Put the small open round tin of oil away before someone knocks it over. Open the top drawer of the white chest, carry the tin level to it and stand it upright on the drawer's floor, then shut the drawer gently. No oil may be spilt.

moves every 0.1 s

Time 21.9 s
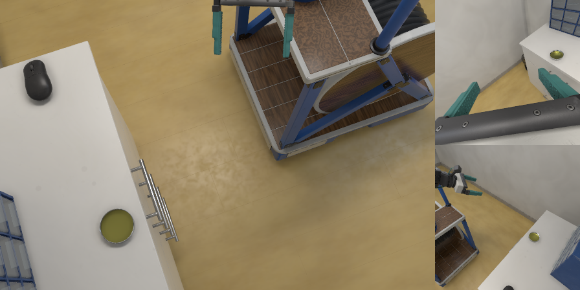C574 R515701349497551414401513511110

R500500500500500500460
R498504499501500501460
R496510497503500502460
R491521494506501504460
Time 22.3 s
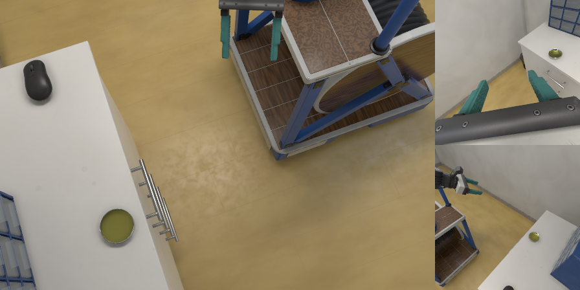C574 R513704348496553416401510511070

R485533490509501507475
R481543487511501509500
R479548486512500510500
R478549486512500511500
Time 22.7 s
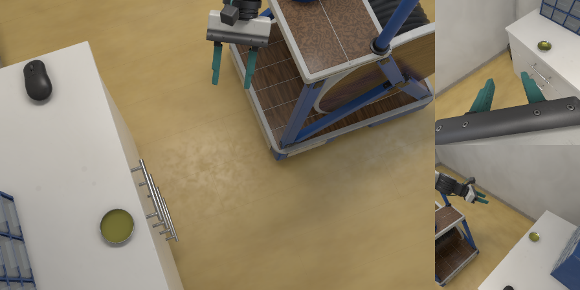C574 R505723342487566426401494512050

R478550485512499512500
R478549485512498513500
R478549485511497512500
R478548486510497512500
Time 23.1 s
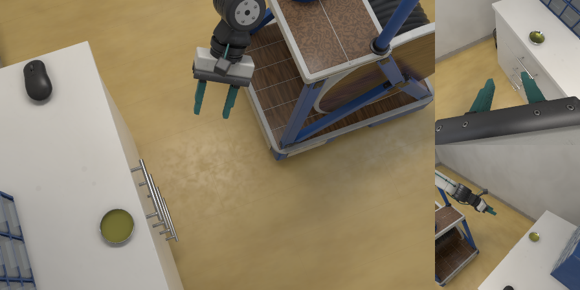C574 R495745335476574437404474506050

R478548486510497513500
R478548485509496513500
R478548485508495512500
R478547485507494512500
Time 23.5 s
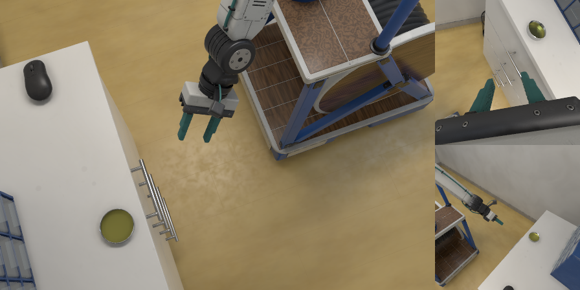C574 R485766328466577445410456495050

R478547484506494512500
R479547484505493511500
R479547484505493511500
R479544484504493511500
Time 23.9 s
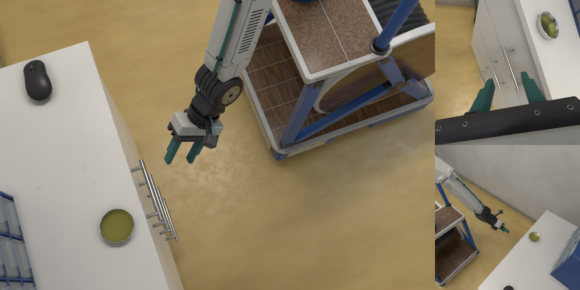C574 R476787321458574448420443481050

R481541485502493510500
R485532489501495508500
R491521493500497505500
R496510496500498502500
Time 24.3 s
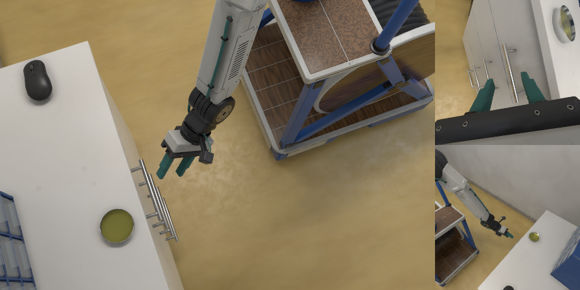C574 R470800317455571446428435475050

R498503498
hold
hold
R496504500500500500483
R491510498
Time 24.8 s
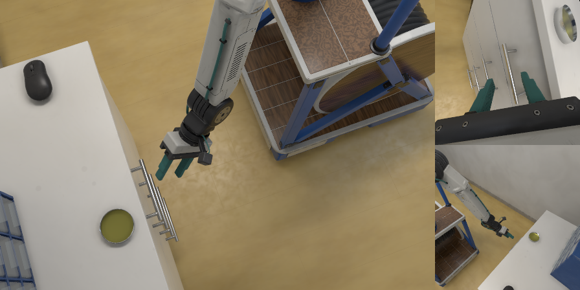C574 R469801316455571446428435475050

R483519495
R477526492
R476529489
R479527486500499500500
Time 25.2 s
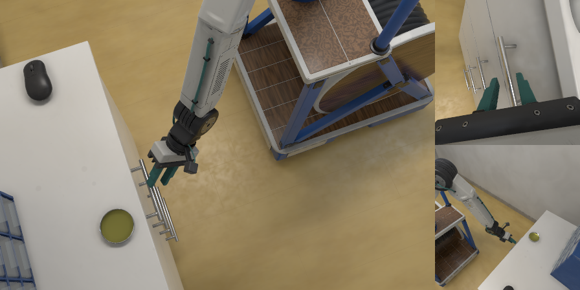C574 R460811313455571446428435475033

R485520488
R491512492
R497505496
hold
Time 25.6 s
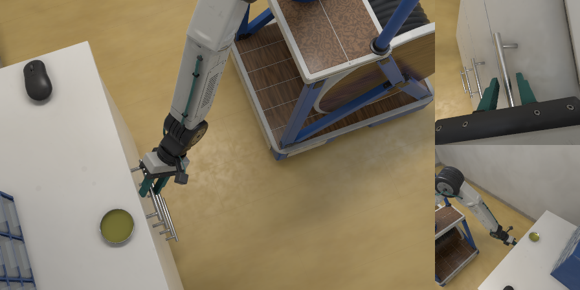C574 R455817309456571445428435474033

hold
R500500500500500500467
R500500500
hold
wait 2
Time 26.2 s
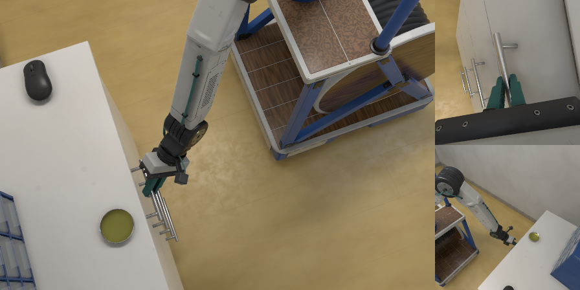C574 R455817309456571445428435474011

hold
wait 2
R504500502
R509500503
R518500507
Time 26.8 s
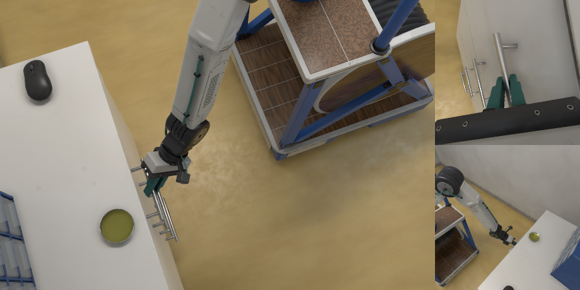C574 R457817309455571445429435474012

R527500510500500500500
R536500514
R540500515
R543500515
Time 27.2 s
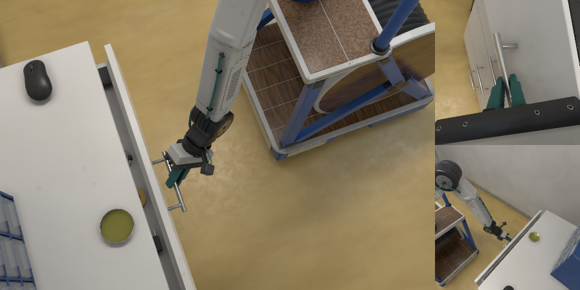C574 R473817315455571445429435474012

R545500516
R545500516
R545500516
R545500516
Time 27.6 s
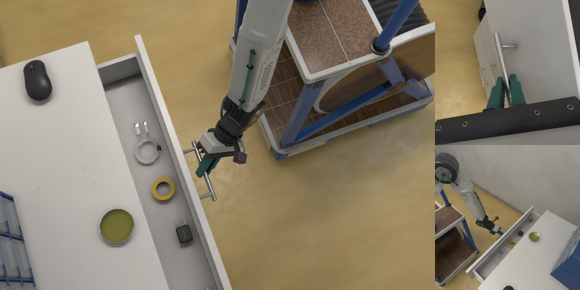C574 R492817322455571445429435474012

R545500516
R545500515
R544500515
R544500515
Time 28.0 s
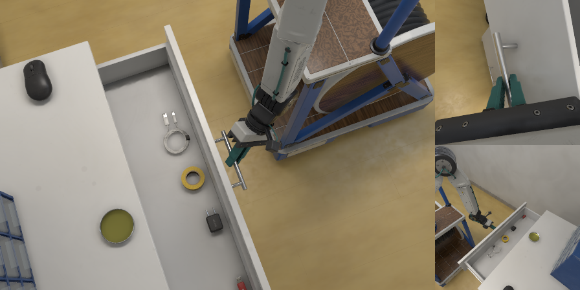C574 R511817329455571446429435474012

R541500514
R535500512
R527500509
R519500506
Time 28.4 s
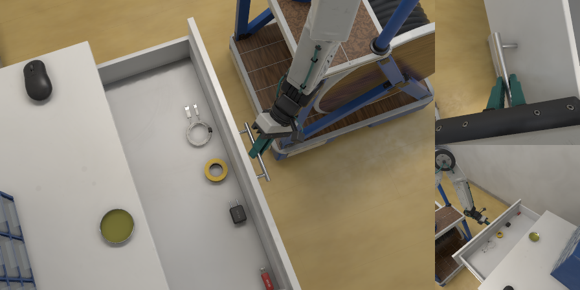C574 R525817334455571446429435474012

R511500503
R505500501
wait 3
R500500500500500500500
hold
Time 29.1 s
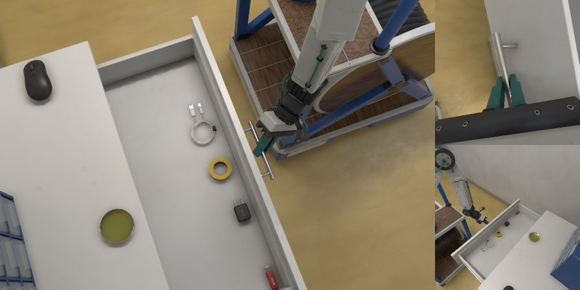C574 R527817335455571446429435474012

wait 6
R500500500500500500521
hold
hold
hold
hold
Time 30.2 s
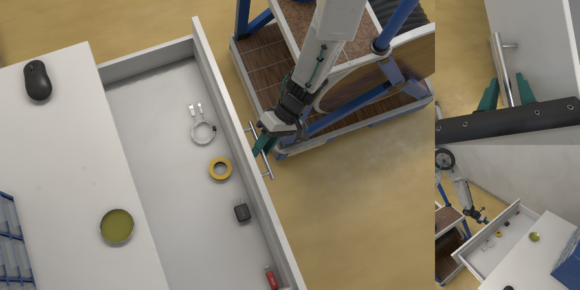C574 R527817335455571446429435474033

hold
R501499501
R504495503
R507489504
R509480502499500499500
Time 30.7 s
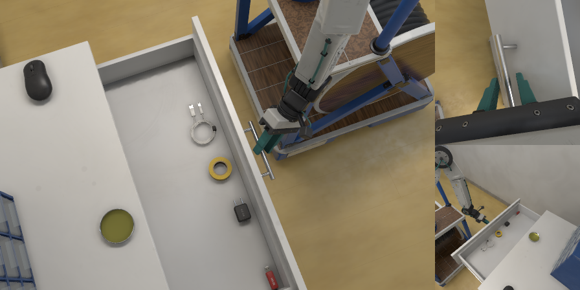C574 R529814336455571445428435474033

R510473496497501497500
R510467484496501495500
R508464474495501494500
R507461468494501492500
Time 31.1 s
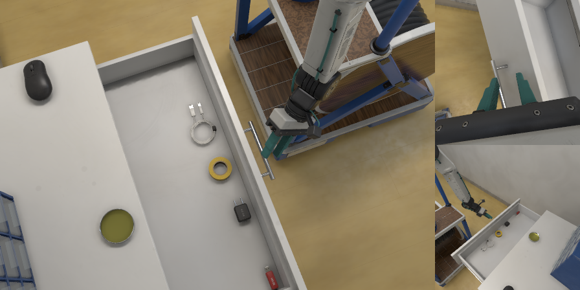C574 R533799328460570441423439480033

R503461466495502491540
R494463467495503491540
R483466469496505491540
R471472474497507490540
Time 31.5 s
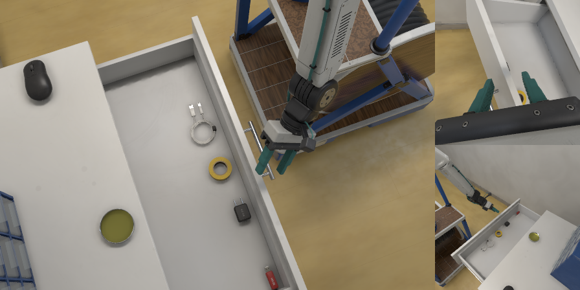C574 R529783314466572439414450489068

R462478478498507490540
R455484482499508491531
R452487485499508491500
R452489487499508491500
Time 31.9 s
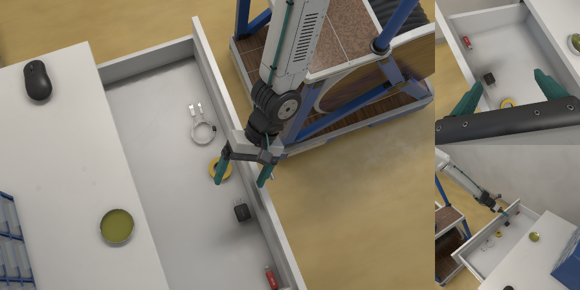C574 R509776306470575441407463500104

R451489487498507492500
R452490486498506492500
R451490486498506492500
R451490486497506492500
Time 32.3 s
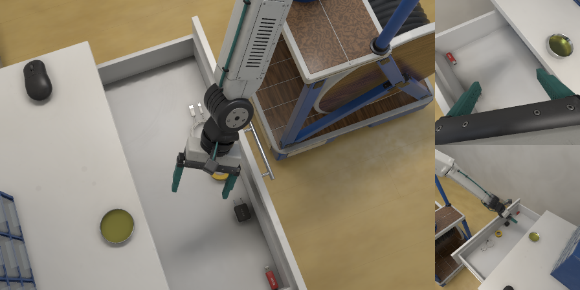C574 R487772300475577442404476510104

R451492487497505492500
R451493487496503492500
R451494486496503492500
R451495486496502493500
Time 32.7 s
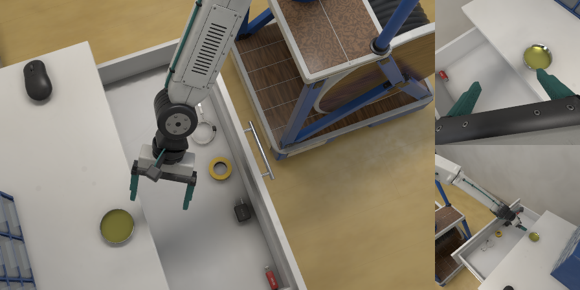C574 R465769294481577439402489516104

R451497487495502494500
R454498488495501494500
R461499490496500494500
R472499493497500496500
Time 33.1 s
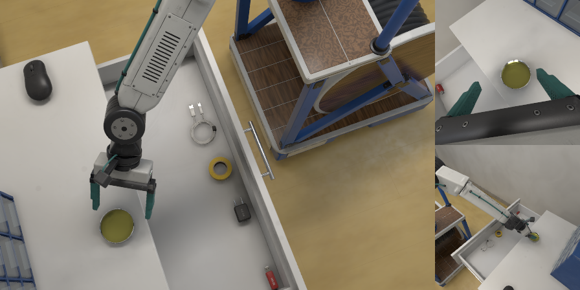C574 R447769289488574434401499517104

R484499496
R493500498499501500500
R498500500499501500500
hold
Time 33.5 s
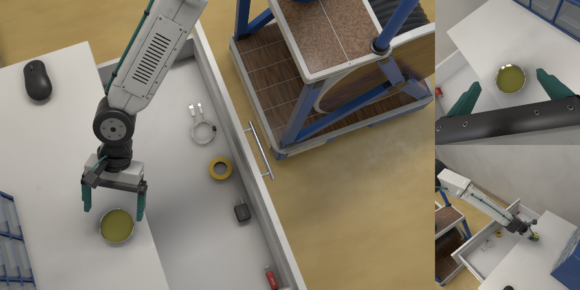C574 R444769288488573433402500518104

hold
R500504498
R499510495
R499519491
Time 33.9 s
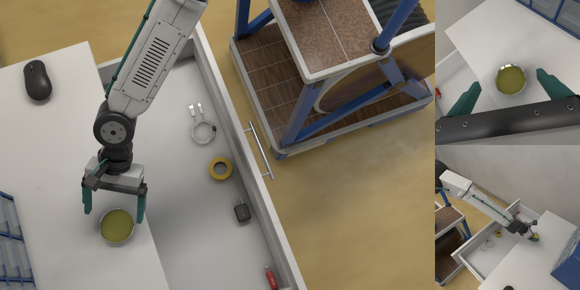C574 R443772287488573433402500518104

R499525489
R499527489
R498524491
R499518494
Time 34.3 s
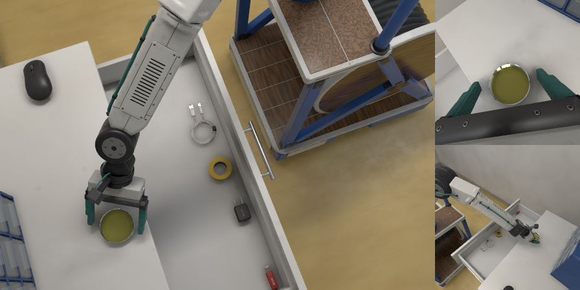C574 R443783283488573433402500518104

R500512498
hold
R500501500
hold
R500500500500500500469
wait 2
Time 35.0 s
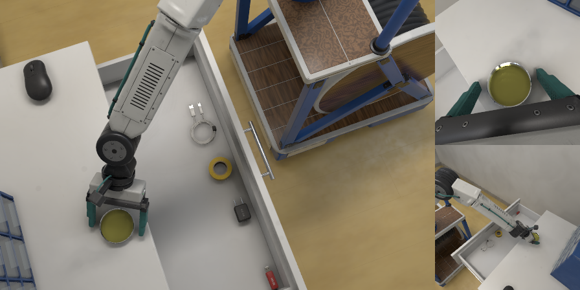C574 R443785282488573433402500518104

hold
hold
hold
hold
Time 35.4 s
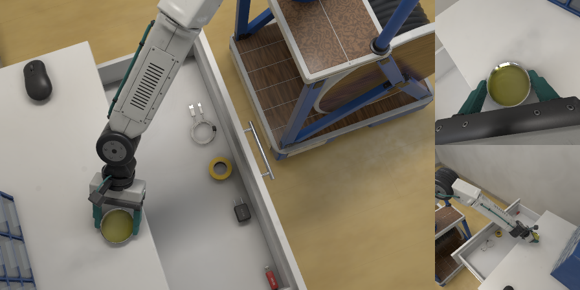C574 R443785282488573433402500518076

R500500500500500500496
hold
hold
hold
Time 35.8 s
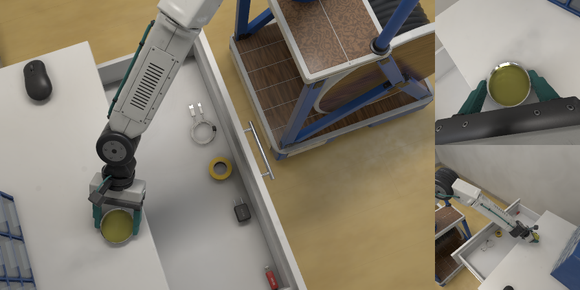C574 R443785282488573433402500518076

hold
hold
hold
R500498500
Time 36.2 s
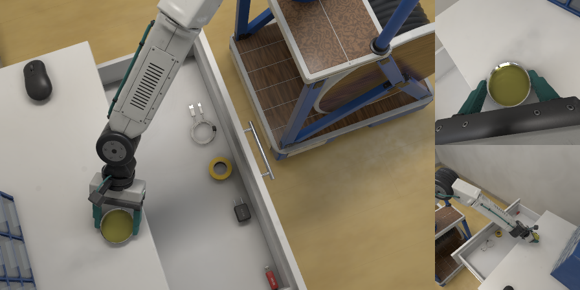C574 R443785282488573433402500518076

R500496500
R500493500
R500491500
R500489500
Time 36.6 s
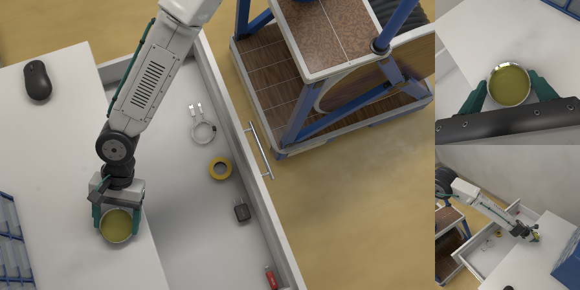C574 R443782282488573433402500518076

R500489500
R500491500
R500495500
R500498500
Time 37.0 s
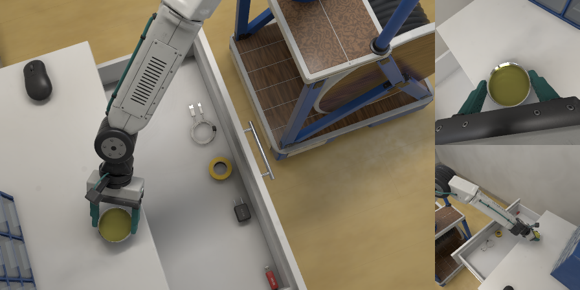C574 R443779282488573433402500518076

hold
hold
hold
R503498502
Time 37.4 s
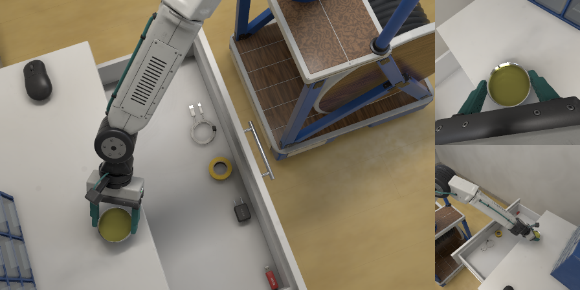C574 R443779282488573433402500518076

R506496504500499500500
R511494507500498500500
R517493509500497500500
R526493512500497500500
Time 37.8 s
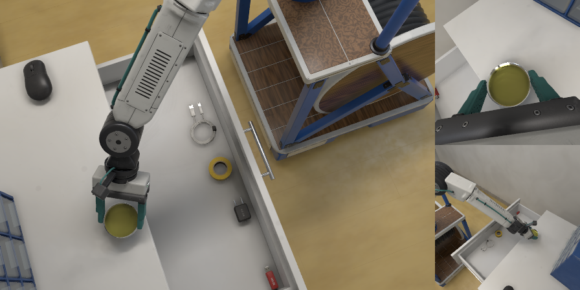C574 R448776285489573433401500515076

R532495514500496500500
R536500515500495500500
R538506514500495499500
R536512512500495499500
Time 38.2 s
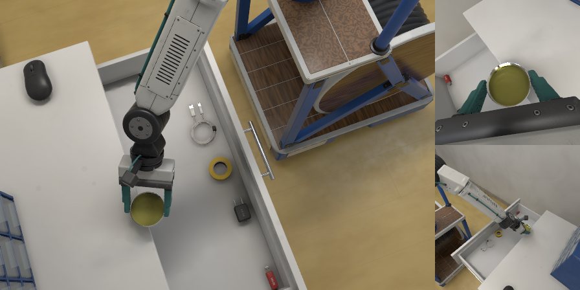C574 R463777291494573432400500509076

R533518511500495500500
R529523509500495500500
R523526506500495500500
R515529503500496500500
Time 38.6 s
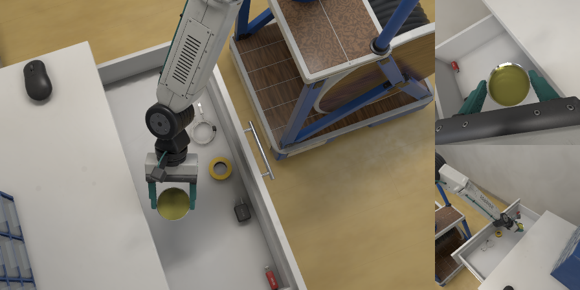C574 R475786295499573432400500501076

R510532500500496500500
R505537496500495500500
R501541494500495500500
R500542494500496500500
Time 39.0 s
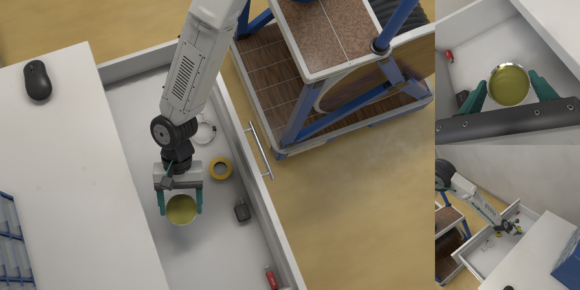C574 R478802294504573432400500494076

R500541495500496500500
R500536497
R499530499
R500523500
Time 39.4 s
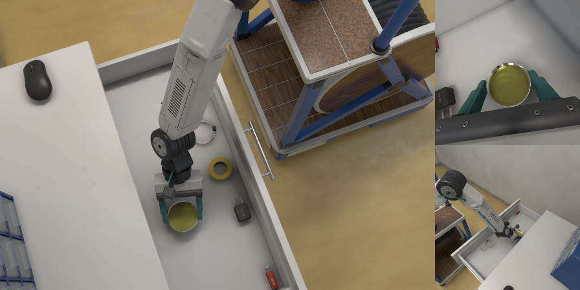C574 R478818292506573432400500491076

R500519500
R500512500
R500507500
hold
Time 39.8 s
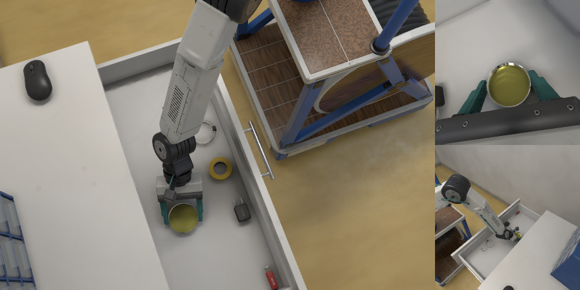C574 R478825292506573432400500491077

hold
hold
hold
hold
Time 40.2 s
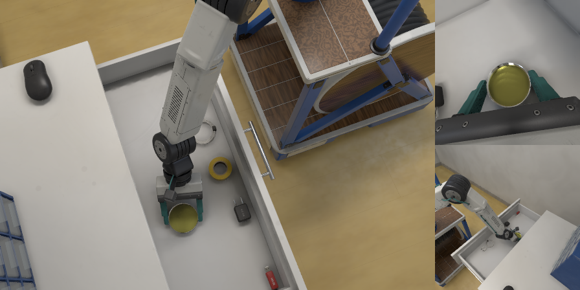C574 R478825292506573432400500491076

hold
hold
hold
hold
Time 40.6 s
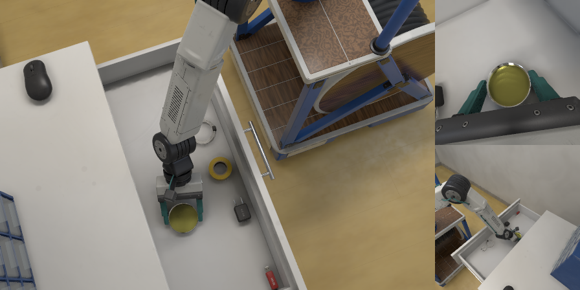C574 R478825292506573432400500491076

hold
hold
hold
hold
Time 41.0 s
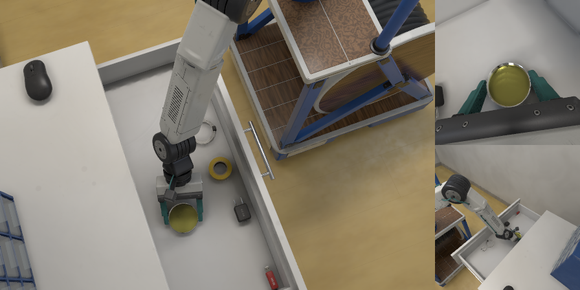C574 R478825292506573432400500491076

hold
hold
R500501500500500500518
hold
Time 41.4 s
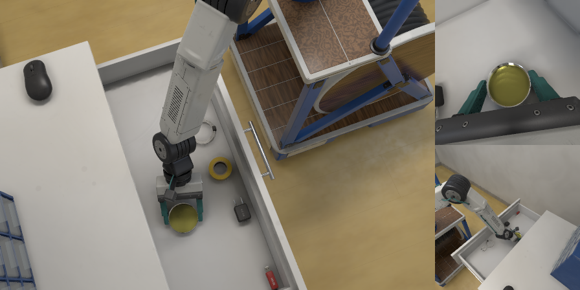C574 R478825292506573432400500491076

hold
hold
hold
hold
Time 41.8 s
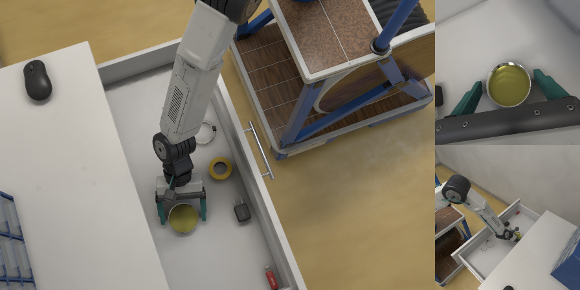C574 R478825292506573432400500491094

R500496500
R500490501
R502480503501500500500
R506470506502500501500
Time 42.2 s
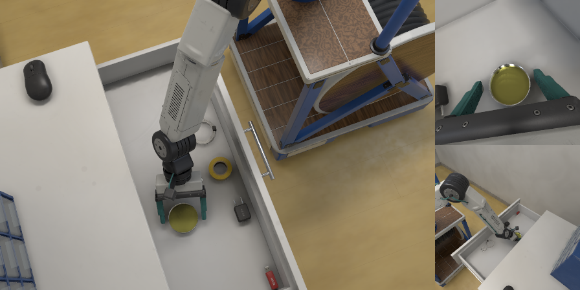C574 R478821293506574433400500491094

R514463510503501503460
R523462514506501505460
R527462517507501507460
R528461520507502508500
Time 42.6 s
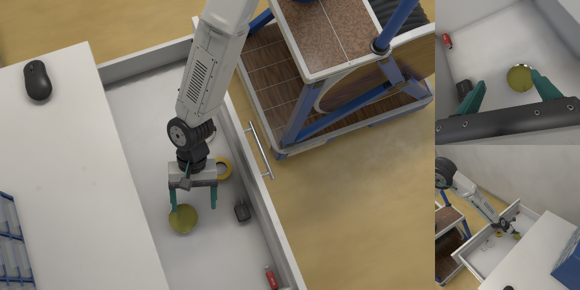C574 R487804298499578438401493492068

R527461522506502508465
R526460523505502509500
R526462525505503509500
R528466528505503509500
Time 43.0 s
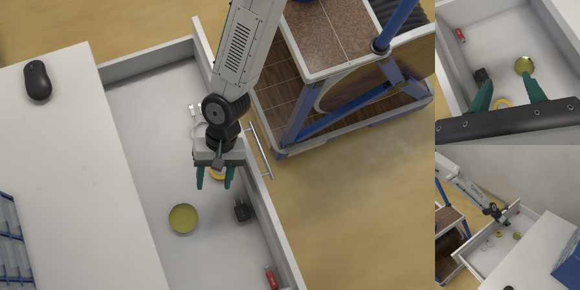C574 R499786309486582445402480495054

R532475531505501509500
R536485534507500509500
R538496535508500509500
R539505536509498508500
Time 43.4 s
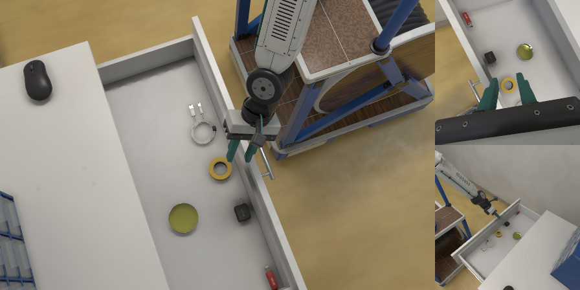C574 R514779323474584453406467494033

R538513534510497509500
R536520531511497510500
R531528525512497511500
R523536518513497512500
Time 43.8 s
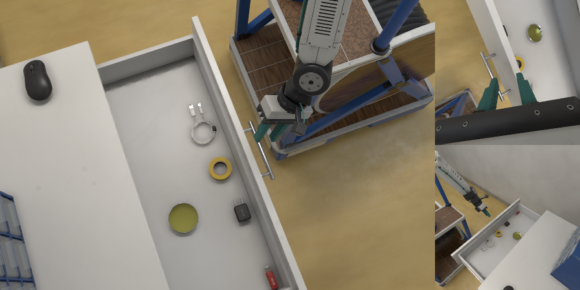C574 R529787337462586465412455483033

R515541510512498512500
R508542502511499511500
R504536499509500509500
R501525498505500506500
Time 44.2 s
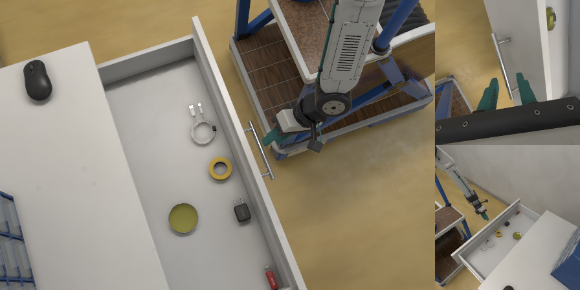C574 R534804339449583479421444473033

R500512499502500503500
R500505500501500501500
hold
hold
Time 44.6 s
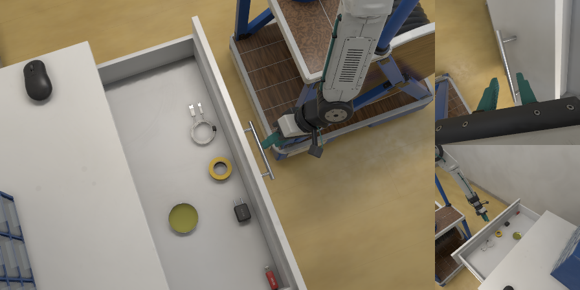C574 R534808339446582481423443472033

hold
R497505498
R493511497
R489516496
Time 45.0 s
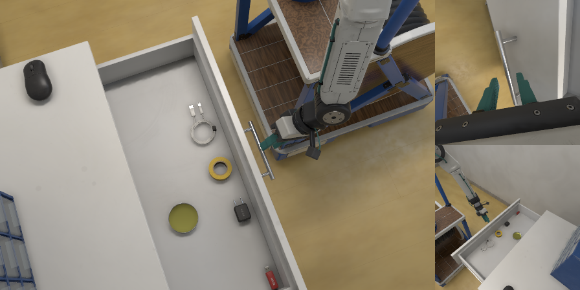C574 R532810338446582481423443472033

R487519496
R488518496
R492513497
R496506498
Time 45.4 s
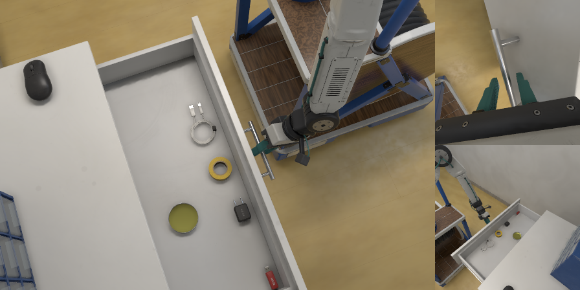C574 R527817336446582481423443472033

hold
hold
R500500501500500500467
hold
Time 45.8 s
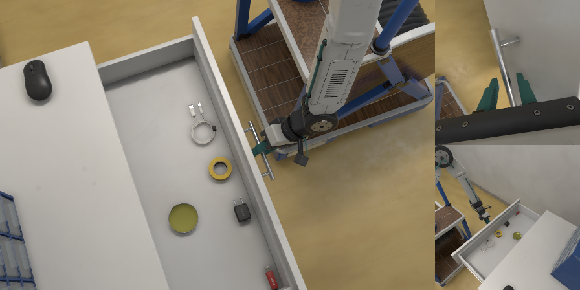C574 R527818336446582481423443472033

hold
hold
hold
hold
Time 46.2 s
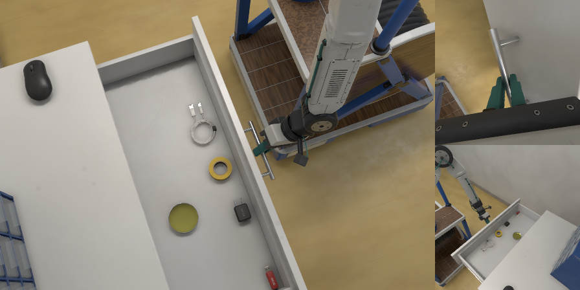C574 R527818336446582481423443472012

hold
hold
R498500499
R495500498
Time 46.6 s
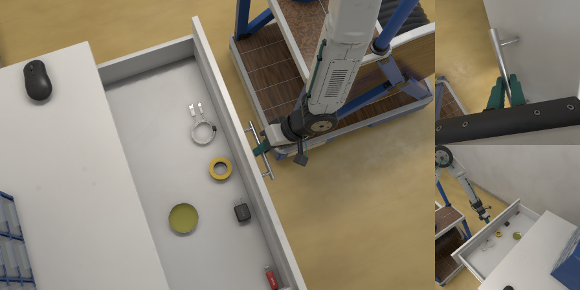C574 R527818336446582481423443472012

R490500496
R485500494
R479500492
R474500490
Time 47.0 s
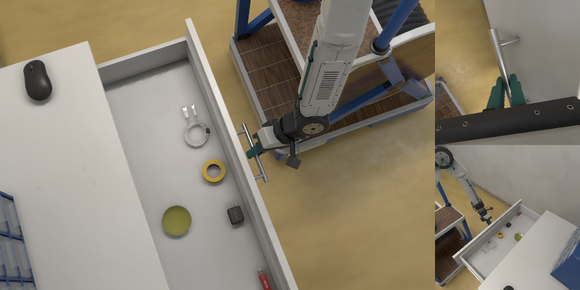C574 R521818334447582481423443472012

R469500489
R466500488
R465500487
R465500487
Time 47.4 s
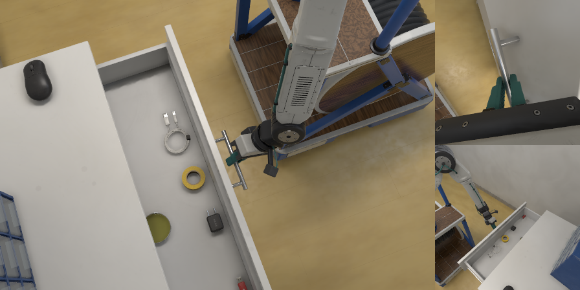C574 R507818329447582481423443472012

R464500487
R464500487
R464500487
R465500487
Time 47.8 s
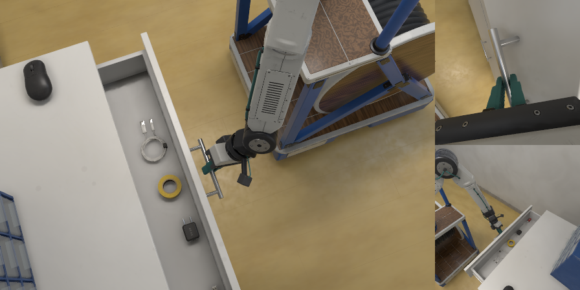C574 R491818323447582481423443472012

R465500487
R465500487
R464500487
R465500487
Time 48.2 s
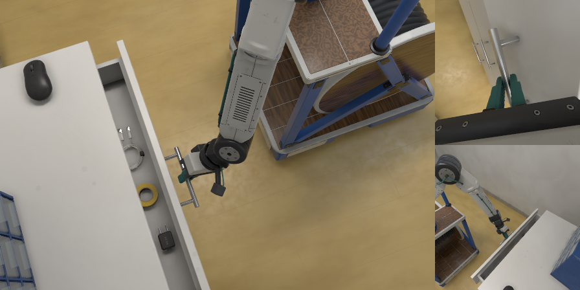C574 R476818318447582481423443472012

R467500488
R469500489
R473500490
R477500492
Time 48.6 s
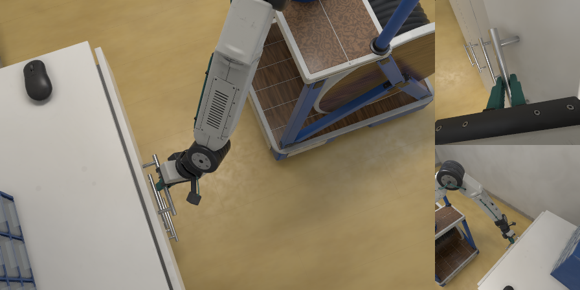C574 R462818313447582481423443472012

R483500494
R487500495
R492500497
R495500498
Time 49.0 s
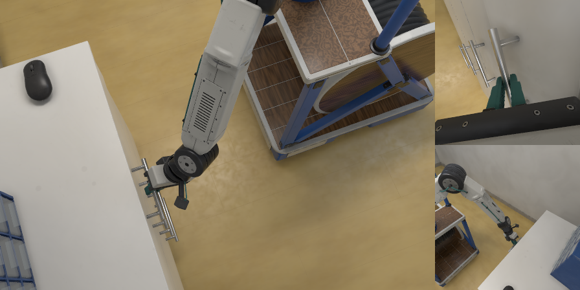C574 R456818310446582481423443472012

R496500499
R497500499
hold
hold
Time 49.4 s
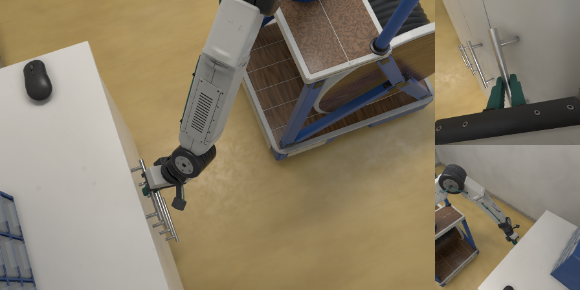C574 R455818310446582481423443472012

hold
hold
R500500500
hold
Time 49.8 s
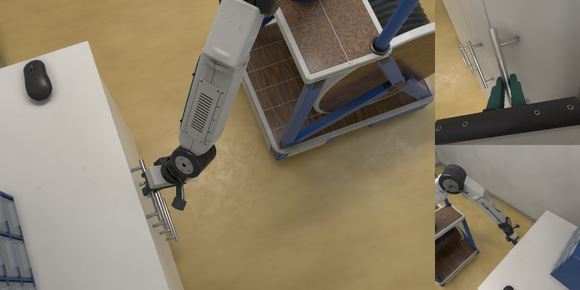C574 R455818310446582481423443472012

hold
hold
hold
hold
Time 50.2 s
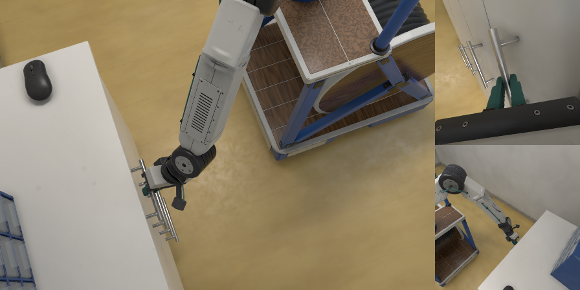C574 R455818310446582481423443472012

hold
hold
R500500500500500500521
hold
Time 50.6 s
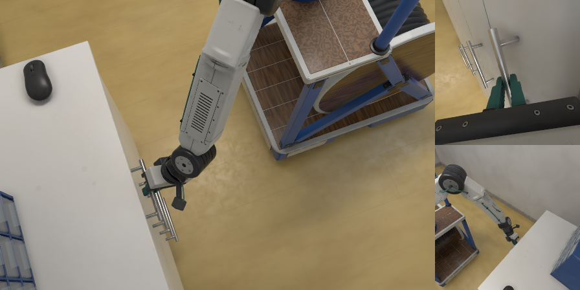C574 R455818310446582481423443472012

hold
hold
hold
hold
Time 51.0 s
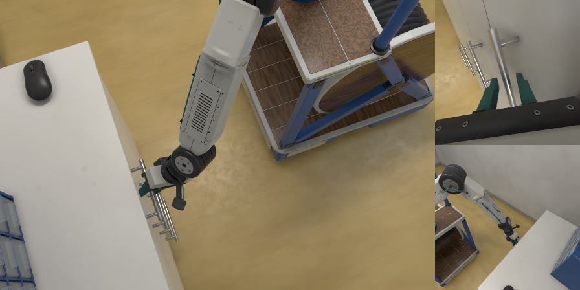C574 R455818310446582481423443472033

R501498500
R503494501
R508488503
R516478506
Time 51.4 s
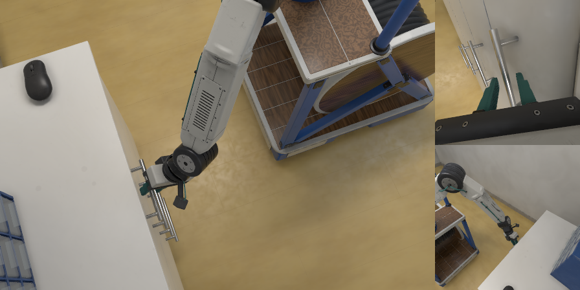C574 R457815311446582481423443472033

R524470509500500500540
R529469511500500500540
R528473510500500500540
R521480507500500500540
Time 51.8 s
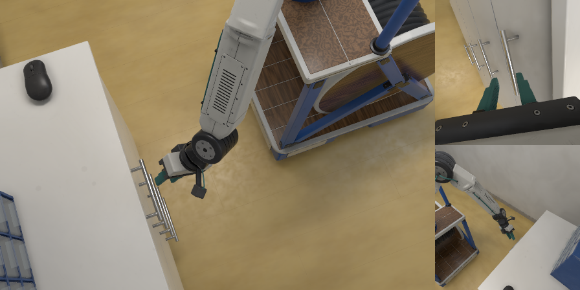C574 R468802315446582480423443472033

R513488505500500500540
R505496503501500500530
hold
hold
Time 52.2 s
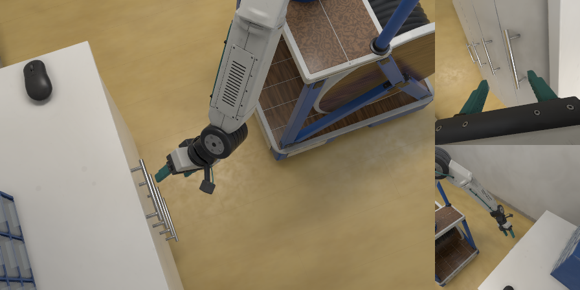C574 R472799316446582481423443472073

hold
hold
hold
hold
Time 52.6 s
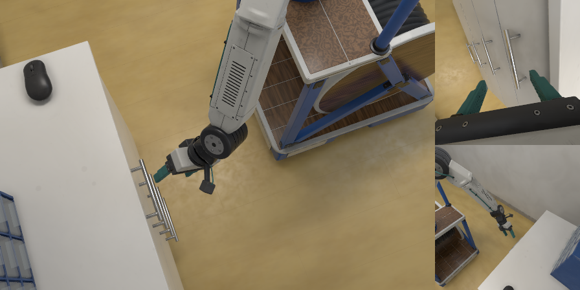C574 R472799316446582481423443472079

hold
hold
hold
hold
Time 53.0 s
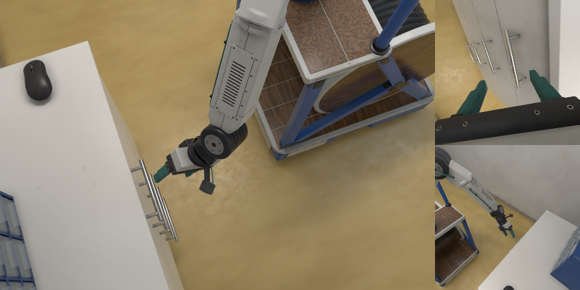C574 R472799316446582481423443472079

hold
hold
hold
hold
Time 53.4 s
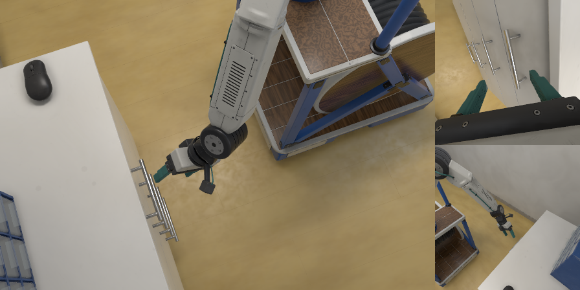C574 R472799316446582481423443472079

hold
hold
hold
hold
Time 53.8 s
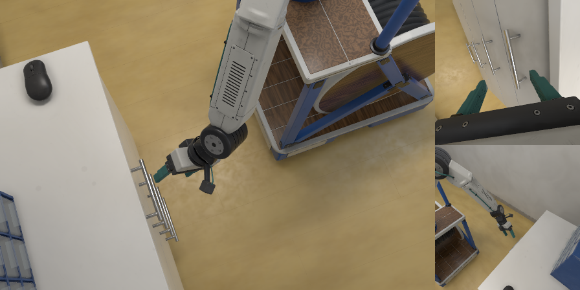C574 R472799316446582481423443472079

done
